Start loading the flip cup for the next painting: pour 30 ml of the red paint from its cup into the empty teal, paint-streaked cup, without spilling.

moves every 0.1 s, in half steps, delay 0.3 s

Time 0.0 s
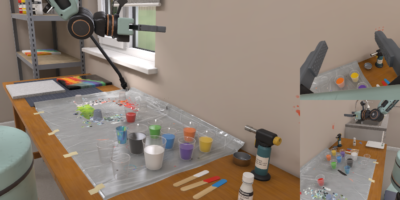C518 R506511471597507521522495403080e398438418

hold
R498502504
R496504511
R488514524
R481524542500498503500
R470540560498494507500
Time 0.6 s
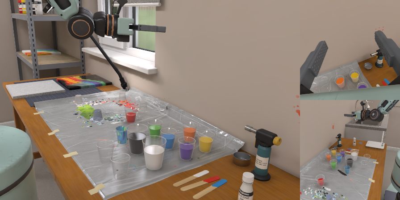C518 R506511471597507521522495403080e398438418

R460556580494490509500
R450574593492484513500
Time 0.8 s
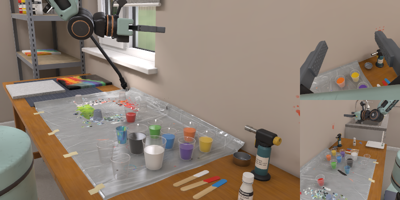C518 R506512473597507521522495403080e399438419

R443588601492480519500
R438598604490476523500
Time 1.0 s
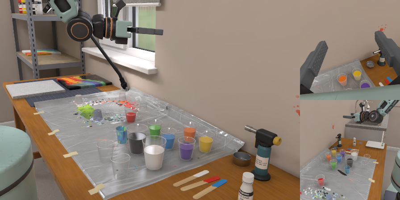C518 R504514476597508522523495403080e400438421

R434604602488474527500
R434608602486472528500
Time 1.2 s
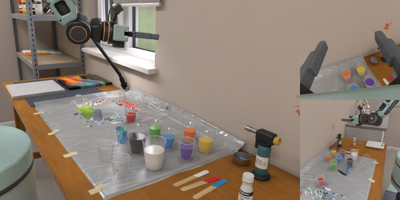C518 R500521484596512526527494404080e402440426

R435612600486470528500e536526548
R435614597486470528500
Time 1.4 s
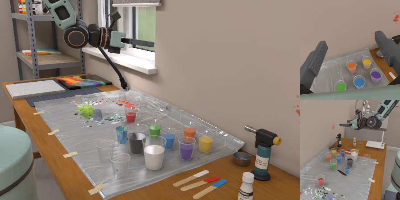C518 R496526490594517530532493405080e403441428

R437616595486468528500
R438618594486470531500
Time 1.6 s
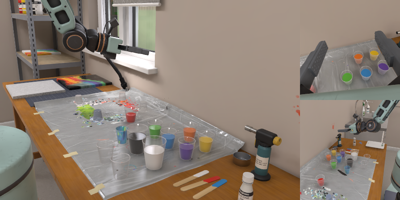C518 R490537500589527538541492409080e406444434

R438620594486468531500
R443620591487470530500
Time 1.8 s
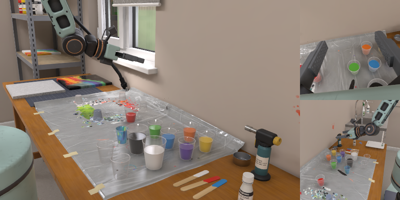C518 R485546508583535543548492413080e410446438

R446622591486470528500
R450622590488472527500
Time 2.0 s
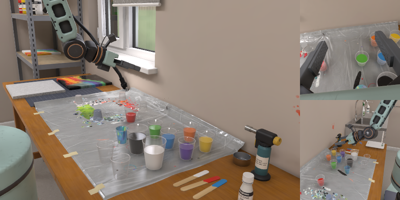C518 R481552513578541547554493416080e411448440

R458622590488474524500
R468620587490478520500
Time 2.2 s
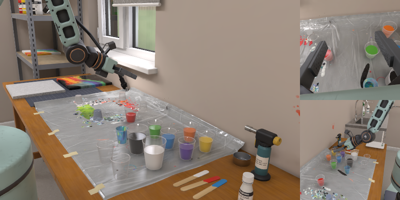C518 R476564522569550552563495422080e417454447

R481614584492484516500
R495602576496490511500e550586563
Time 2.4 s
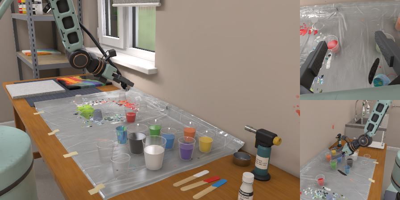C518 R473571527563555555567496426080e419456450

R507586565
R512564549
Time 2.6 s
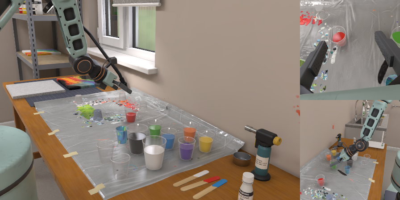C518 R470580534556560557572498431080e423462456

R514542535
R511524522
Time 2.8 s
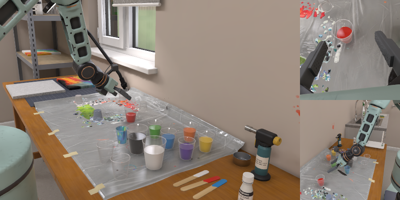C518 R469589541552563557574499433080e426469461

hold
hold
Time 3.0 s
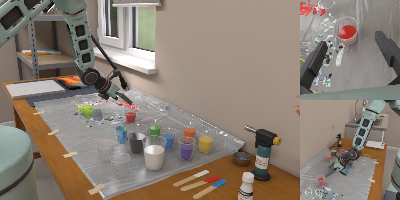C518 R470596546551564558575500434080e430476466

hold
hold
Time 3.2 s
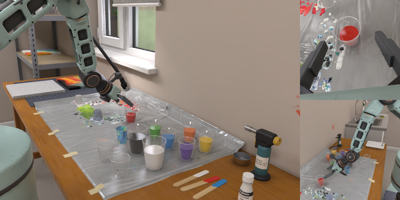C518 R471598548551564558575500434080e431478467

R500502503
R501508504
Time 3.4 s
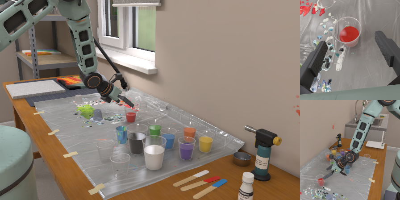C518 R471598548551564558575500434080e431478467

R504520512
R508530517
R513544523
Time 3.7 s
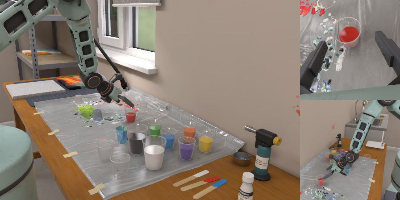C518 R471599548551564558575500434080e431478467

R518556527
R523564530
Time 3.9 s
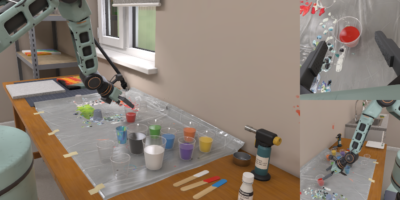C518 R472600549551564558575500434080e431480468

R526568531
R523560527
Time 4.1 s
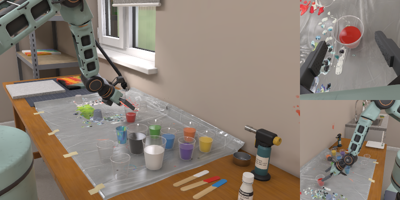C518 R473604551551564558575500434080e433484471

R521550524
R513534518
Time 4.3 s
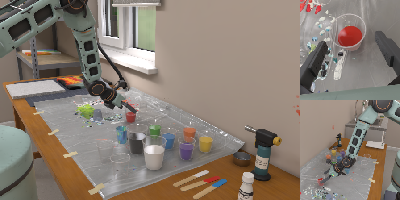C518 R474608553551564558575500434080e433486472

R511522512
R505512506
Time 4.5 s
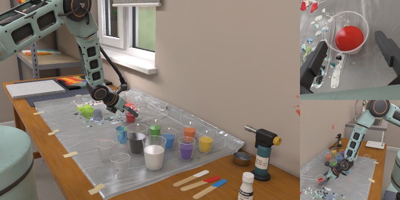C518 R476614556551564558575500434080e435494475

hold
hold
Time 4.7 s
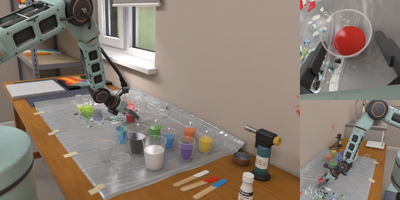C518 R477616557551564558575500434080e436496476

R502500499500500500468
hold
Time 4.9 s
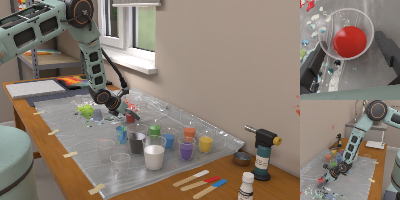C518 R477617558551564558575500434080e436497476

R502500499
R498500501
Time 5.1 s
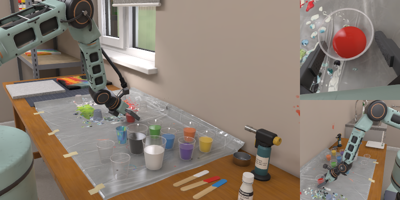C518 R478617558551564558575500434080e436497476

R498500501
hold
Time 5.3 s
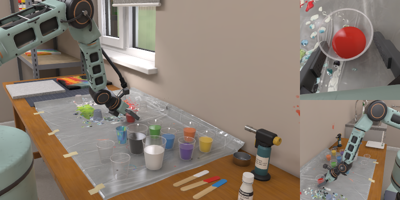C518 R478617557551564558575500434053e436497476

hold
R500500500
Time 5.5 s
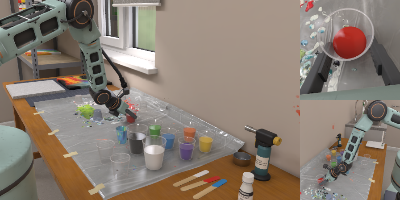C518 R478617558551564558575500434052e436497476

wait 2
R500496500
R500494500
R500488500
R500486500
R500484500
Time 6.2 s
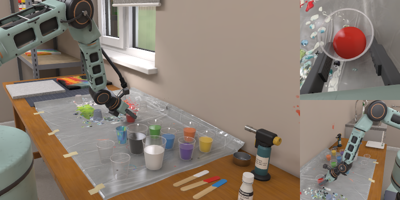C518 R478617558551564558575500434051e436497476

R500484500
hold
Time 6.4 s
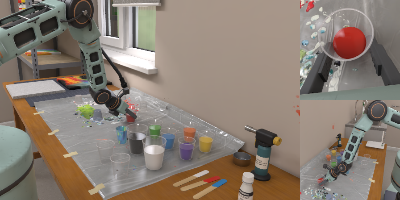C518 R478616558551564558575500434051e436496476

hold
hold
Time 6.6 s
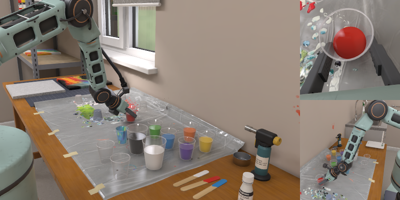C518 R478615558551564558575500434051e436495476

hold
hold
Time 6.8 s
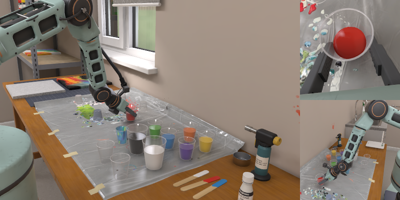C518 R478614558551564558575500434051e435495476

hold
hold
R500498497
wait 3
R500498500
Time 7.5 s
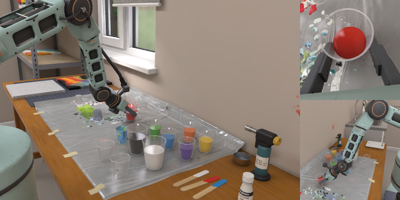C518 R478614558551564558575500434051e435495476

hold
hold
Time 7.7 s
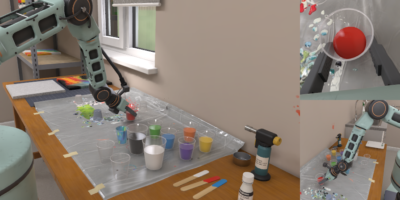C518 R478614558551564558575500434051e435495475

R500492500
R499482498
R499466496
R496448491
R493430478
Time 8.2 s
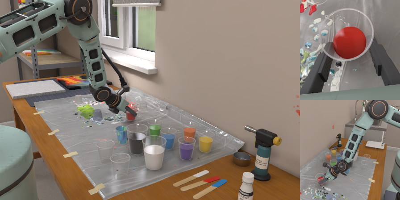C518 R478613558551564558575500434051e435494475

R486416458
R475418431
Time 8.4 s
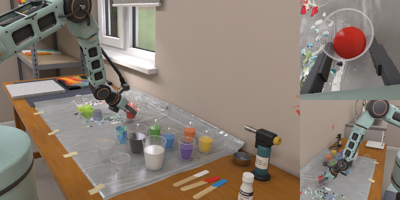C518 R478610557551564558575500434051e434491474

R466426405500500503500
R462442383499502508500
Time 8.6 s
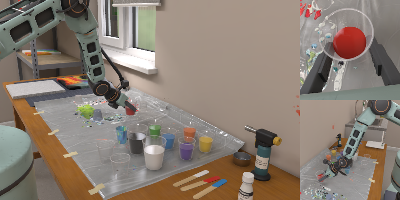C518 R477605555551564558575500434051e433486472

R458458371496502518500e515422401
R455476368493502528500e539436380
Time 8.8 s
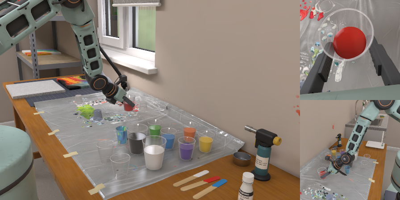C518 R475598549551564558575500434051e432479467

R455488368492502539500e559452363
R458500371491500544500e567466356
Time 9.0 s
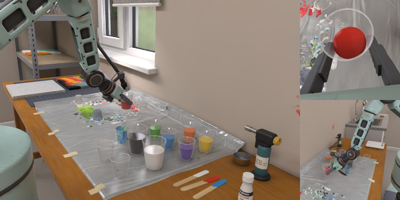C518 R472595539549566557575502434052e432472460

R459506376491500547500e564478359
R462514381492500546500e560490367
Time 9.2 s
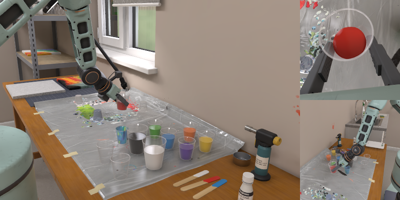C518 R469593529544571555574507433052e436468450

R467516387494500542500e554500376
R471520402494500535500e549510393
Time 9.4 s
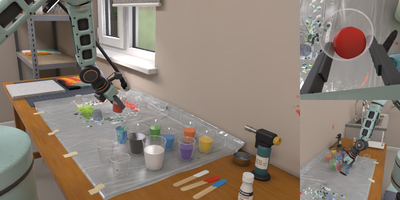C518 R465594519535577553572514432052e441466440

R477522420495500526500e544516412
R482520443498500517500e534520436
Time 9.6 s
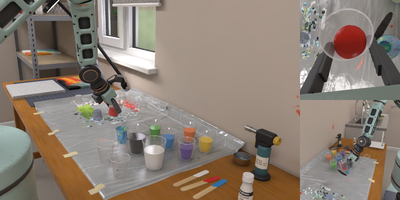C518 R463595510526582551570521432052e445465430

R487516462e527518457
R492510479499500506500e516514475
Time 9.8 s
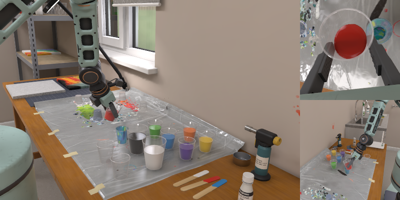C518 R461597503519585550568525432052e449466423

Re509508488
hold
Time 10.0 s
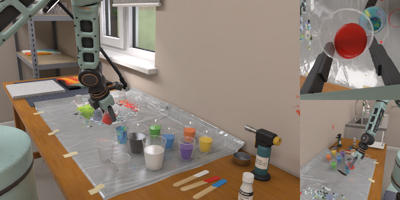C518 R459598500516585550568527431052e451467419

hold
hold
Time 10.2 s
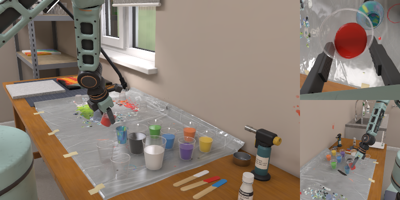C518 R459599499515586549567527431052e452468417

hold
hold
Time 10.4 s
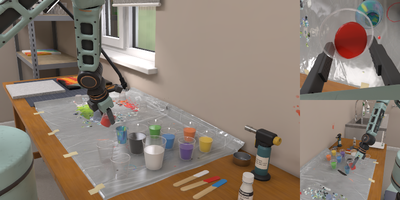C518 R459599498515586549567528431052e453468417

hold
hold
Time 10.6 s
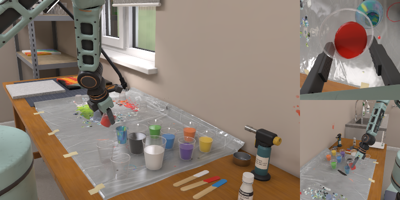C518 R459599498515586549567528431052e453468417

hold
hold
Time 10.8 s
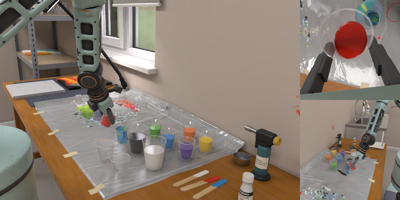C518 R459599498515586549567528431052e453468417

hold
R501502502499504506500
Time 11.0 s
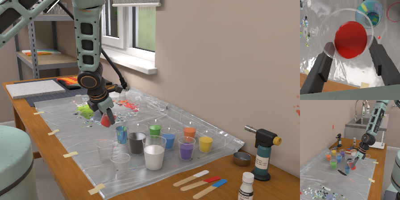C518 R459599498515586549567528431052e453468417

R502506503498510511500
R505510506497516522500
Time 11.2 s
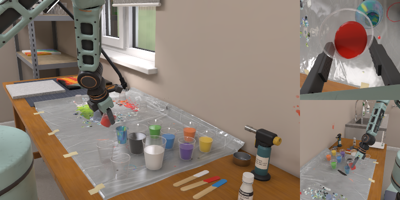C518 R459599498515586549567528431052e453468417

R507512510496520528500
R508512511497524535500
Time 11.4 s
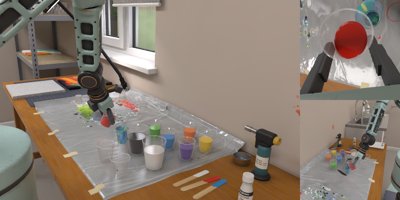C518 R459599498514586549566528431052e453468417

R508510511498526537500
R506506511498526537500
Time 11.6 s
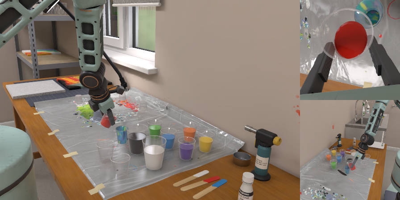C518 R460600499512587547562531428052e452468419

R504502512499526536500
R501498512501524534500
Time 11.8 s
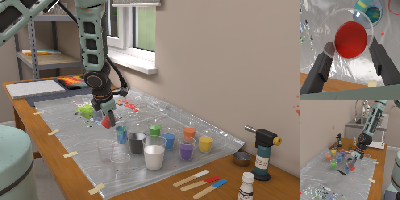C518 R460602500505589546551537423052e450468423

R502496509502524536500
R500496507503522533500
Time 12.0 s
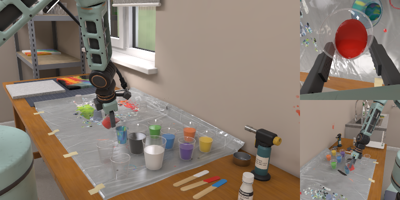C518 R460602501500589545542541419052e449467427

R503496508503522530500
R502496506505520526500
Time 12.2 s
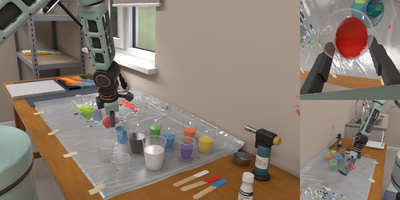C518 R460602502494589546533545417052e447467430

R504494505505518524500
R501494504506514521500
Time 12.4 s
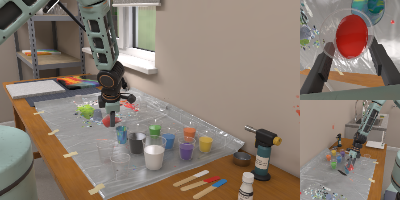C518 R461602503489588547524548415052e447467431

R501494504504512519500
R502494506503510518500e511510492
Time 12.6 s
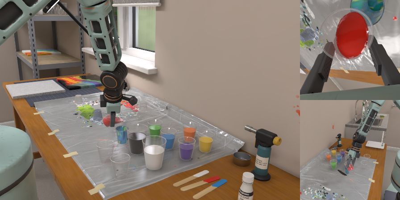C518 R461601503486586548516550415052e448468431

R502494506504510515500
R501496504502510513500
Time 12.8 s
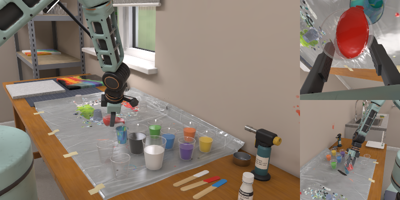C518 R461601503483585550510552415052e449469431

R500496503504510512500
R501496502503508510500
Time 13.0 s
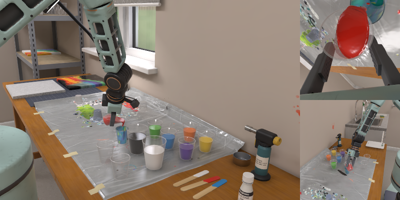C518 R461601504481584551506553415052e450469430

R501496502503508510500
R501496502503506510500
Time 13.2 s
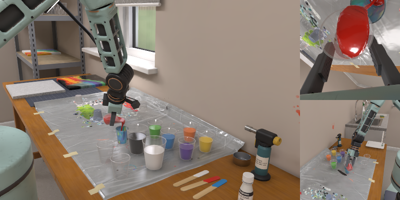C518 R461600504479583552502554416052e450470429

R501496502503506508500
R501496502502504506500
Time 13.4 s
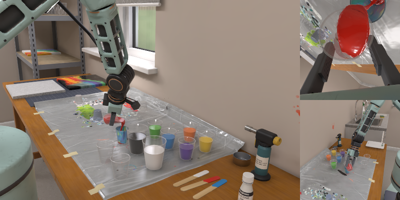C518 R461600504479582553499554416051e451470429

R501496502502504506500
hold
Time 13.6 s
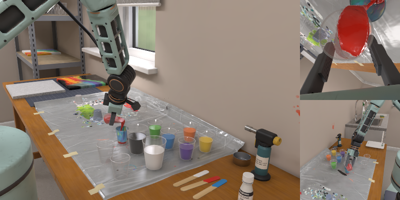C518 R461600505477581554496555417051e451471428

R500498500
hold
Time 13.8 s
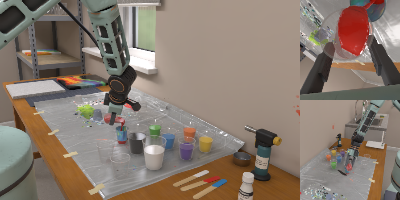C518 R461600505477580555494555417051e452471428

hold
hold
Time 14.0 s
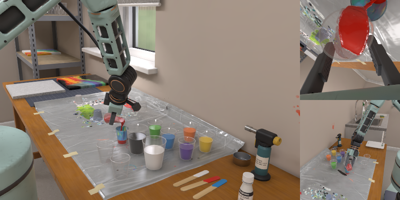C518 R461600505476580555493555417051e452471428

R498498501
R498498501
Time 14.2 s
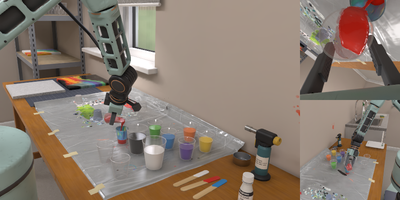C518 R462600504476580555492555417051e452471428

hold
R498500501
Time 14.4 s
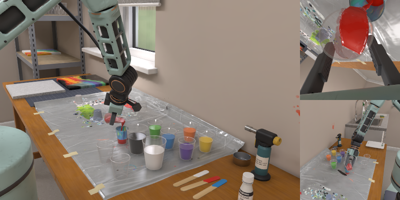C518 R462600504476580555493555417051e452471428

R500500500
R502500499
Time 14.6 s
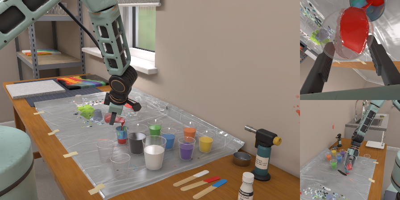C518 R461599505476580555493555417051e452471428

hold
hold
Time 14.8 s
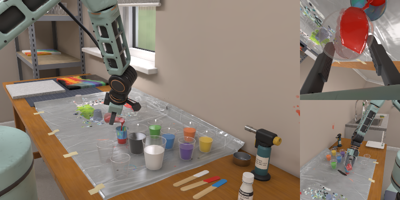C518 R461600505476580555493555417051e452471428

hold
hold
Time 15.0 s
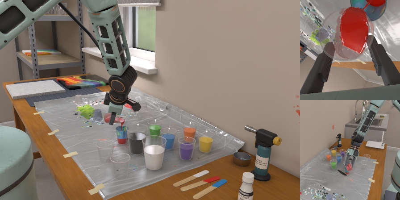C518 R461600505476580555493555417051e452471428

hold
hold
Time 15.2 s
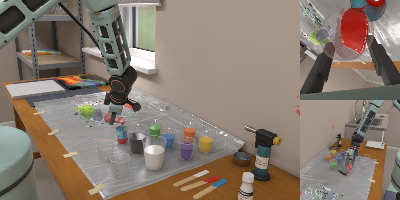C518 R461600505476580555493555417051e452471428

hold
hold
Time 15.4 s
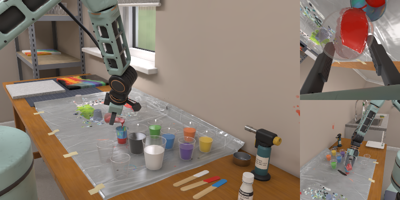C518 R461600505476580555493555417051e452471428

hold
R499500498500500497500
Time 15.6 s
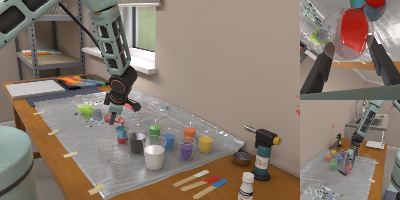C518 R461600505476580555493555417051e452471428

R499502496498494491500
R498504494495488484500
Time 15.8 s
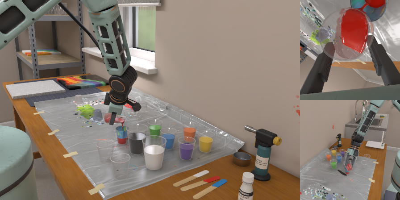C518 R461600505476580555493555417051e452471428

R497506492493482475500
R497508492491480472500
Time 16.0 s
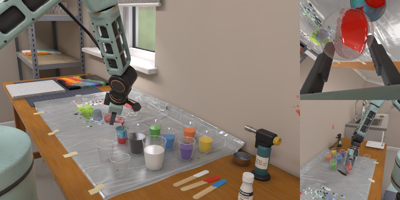C518 R461600505477580555494555417051e452471428

R497508492493480470500
R498506491493480470500
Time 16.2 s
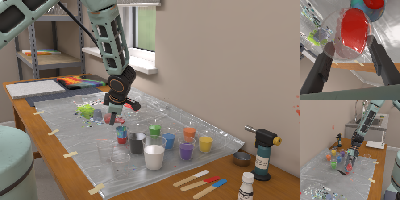C518 R461600504478581554498555416051e451471428

R498504494495482476500
R499502496497486482500
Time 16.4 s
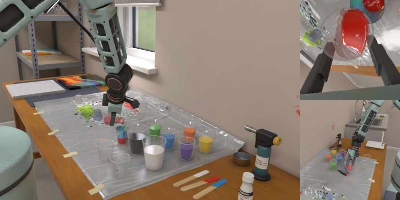C518 R461601504482584551507553415051e450469429

hold
hold
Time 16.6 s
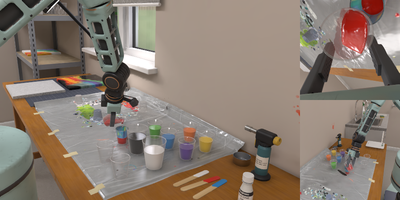C518 R461601503486587548517550415051e448468431

R499500498500500497500
hold
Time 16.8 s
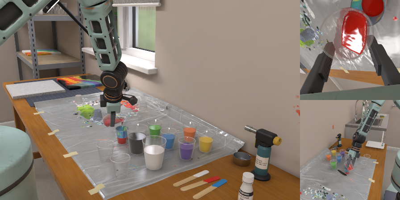C518 R461602503488587547521549415051e447468431

hold
R502498499500500500500
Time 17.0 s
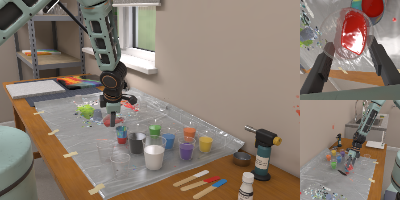C518 R461602503488587547522548415051e447468431

hold
hold
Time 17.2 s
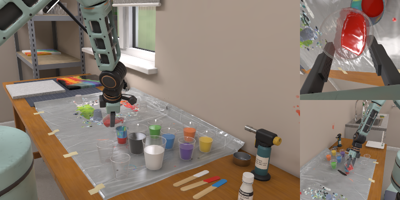C518 R461602503489588547522548415051e448468431

hold
hold
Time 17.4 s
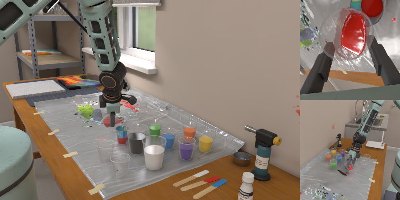C518 R461602503489588547522548415051e448467431

hold
hold
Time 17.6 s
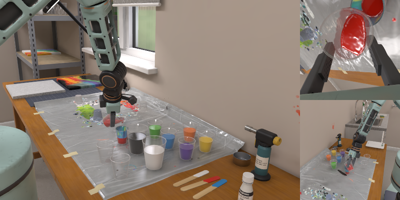C518 R461602503489588547522548415051e447467431

R499500498
R500500500
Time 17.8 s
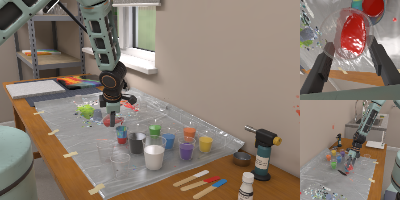C518 R461602503489588547523548415051e447467431

hold
hold
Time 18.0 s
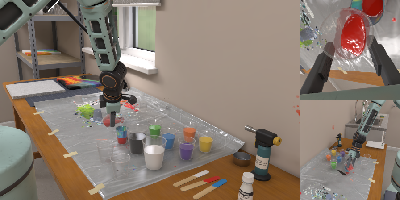C518 R461602503489588547523548415051e447467431

hold
hold
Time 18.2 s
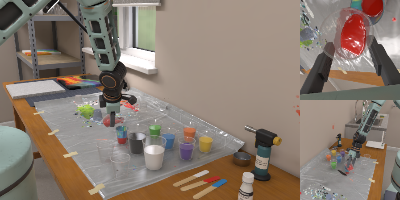C518 R461602503489588547522548415051e447467431

hold
hold
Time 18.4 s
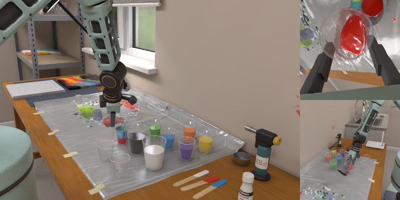C518 R461602503489588547522548415051e447467431

hold
hold
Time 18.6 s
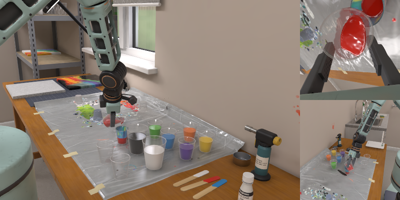C518 R461602503489588547522548415051e447467431

hold
hold
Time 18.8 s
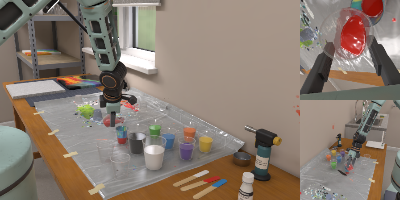C518 R461602503489588547522548415051e447467431

hold
hold
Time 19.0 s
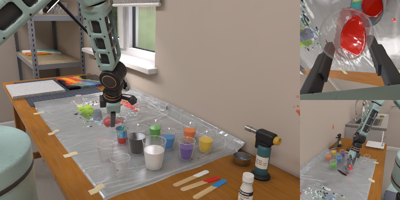C518 R461602503489588547522548415051e447467431

R501494504500498497500
R504488512499498496500
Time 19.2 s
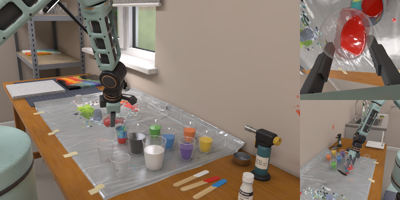C518 R461602503489588547522548415051e447467431

R508480524499498488500
R511478534497496480500
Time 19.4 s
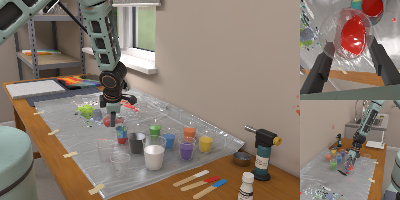C518 R461602503489588547522548415051e447467431

R514476545497496470500
R517476552495494461500
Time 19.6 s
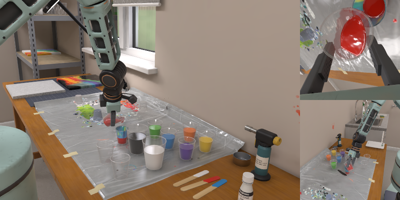C518 R461600504490588547524548415051e446467432

R518476557495494456500
R518478564494492452500
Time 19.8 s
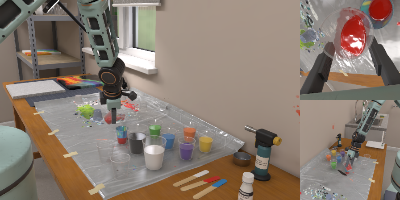C518 R462599507496589546528545415051e443465434

R515480566495490451500
R517482565497490450500
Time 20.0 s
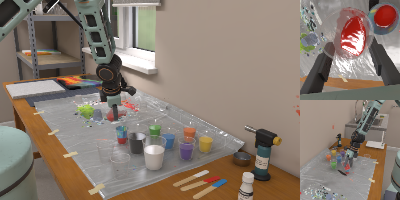C518 R464597511505589545534541415051e440464438

R517486565499490448500
R517488565499490448500
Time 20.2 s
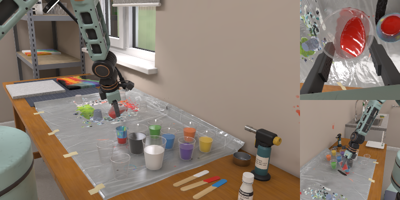C518 R465596515513589544539536415051e438463440

R517492565499488448500
R520494566500488450500
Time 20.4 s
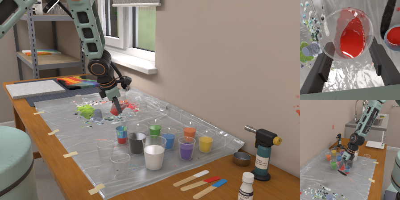C518 R467594521526586544548528417051e434463446

R519498568500486450500
R521502574503486450500
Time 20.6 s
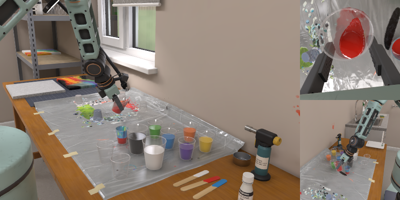C518 R468594526536582544553521418051e433465450

R528512589503482455500
R533526603504476462500
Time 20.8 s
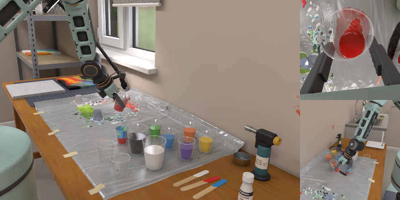C518 R469594531545577546559513420051e432467454

R539550608503474475500
R538572604503474488500
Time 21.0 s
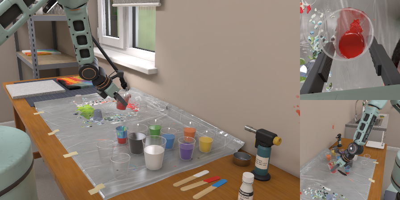C518 R471594538552570548563506423051e432471459

R532588581502480496500
R521596554502486499500
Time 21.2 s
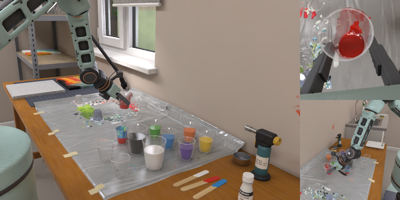C518 R474597546555565552569501427051e433478464

R512586529
R504570512
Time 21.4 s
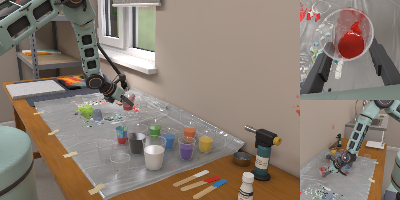C518 R476603554553564556573500432051e437486468

R502546503
R500528500498500501529
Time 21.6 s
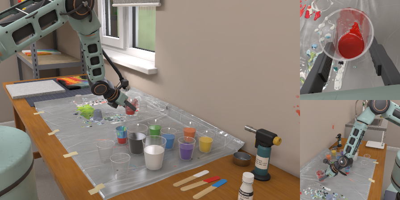C518 R477609557551564557575500433051e438490470

R502514499
R500508500
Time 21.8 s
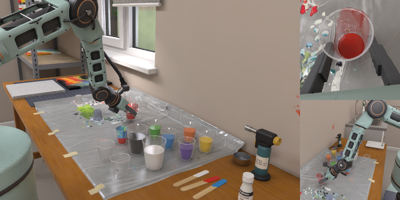C518 R478615558551564558575500434051e441497472

R500504500500500500500
hold
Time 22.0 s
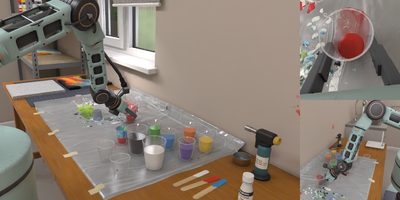C518 R478617558551564558575500434052e441498473

hold
hold
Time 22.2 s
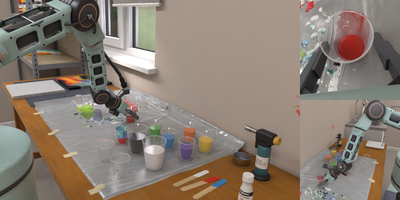C518 R478617558551564558575500434079e441498473

hold
hold
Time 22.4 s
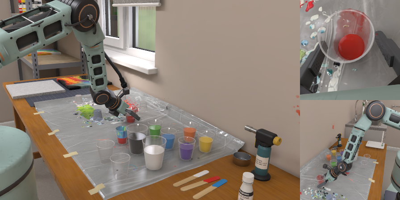C518 R478617558551564558575500434080e441499473

hold
R496492495
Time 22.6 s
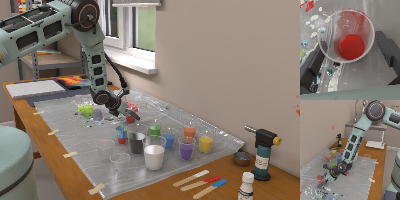C518 R478617558551564558575500434080e441499473

R492484489
R484468479
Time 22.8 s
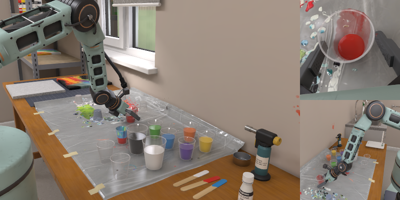C518 R478617558551564558575500434080e441499473

R475452471
R464432459
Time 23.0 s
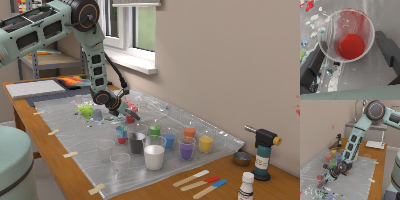C518 R478617557551564558575500434080e441499473

R455412451
R452400446
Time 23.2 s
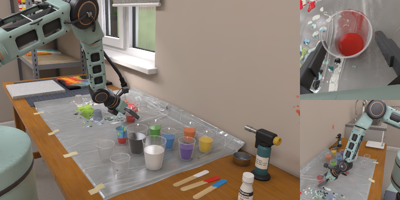C518 R476615556551564558575500434080e441497472

R452394446
R458402451
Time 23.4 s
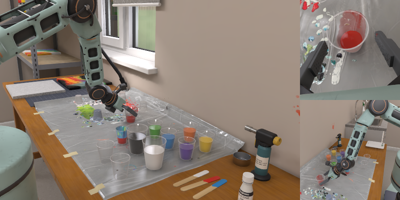C518 R474610553551564558575500434080e440492470

R464416459
R474438469
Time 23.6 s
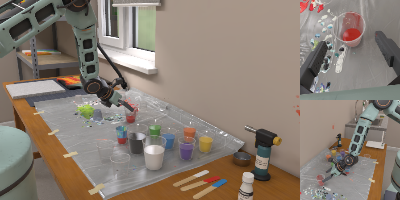C518 R469600548551564558575500434080e435480465

R483458480
R492476489
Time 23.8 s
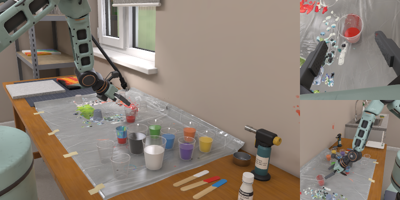C518 R466592544551564558575500434080e432473461

hold
R499494498
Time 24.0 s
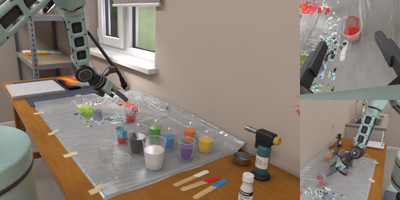C518 R465589543551564558575500434080e430471460

hold
hold
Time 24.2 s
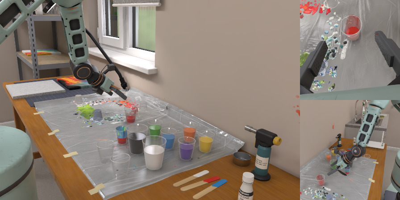C518 R464587542551564558575500434080e429468458

hold
R500500500
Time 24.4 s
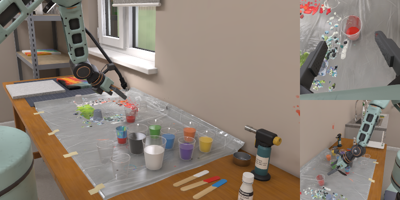C518 R464587542551564558575500434080e428468458

hold
hold
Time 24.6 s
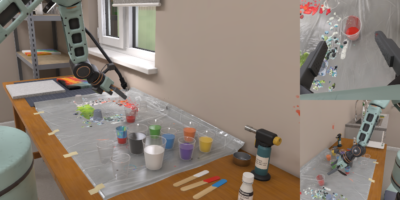C518 R464587542551564558575500434080e428468458

hold
hold
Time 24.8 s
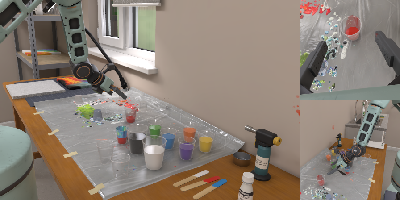C518 R464587542551564558575500434080e428468458

hold
hold
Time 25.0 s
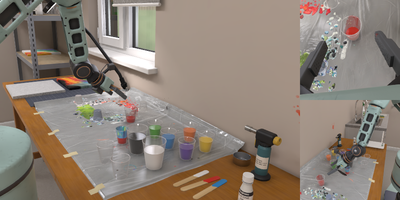C518 R464587542551564558575500434080e428468458

hold
hold
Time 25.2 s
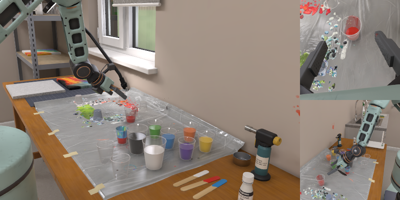C518 R464587542551564558575500434080e428468458

hold
hold
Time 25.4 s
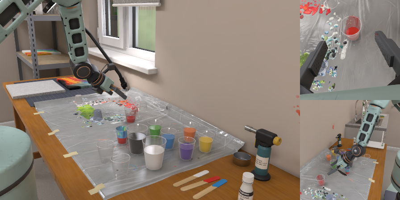C518 R464587542551564558575500434080e428468458

hold
hold
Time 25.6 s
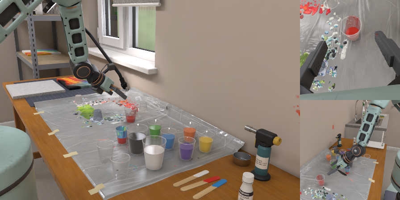C518 R464587542551564558575500434080e428468458

hold
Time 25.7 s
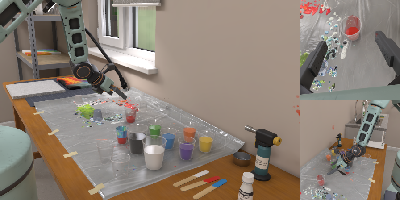C518 R464587542551564558575500434080e428468458

hold
hold
hold
R498500501
R497500502
done
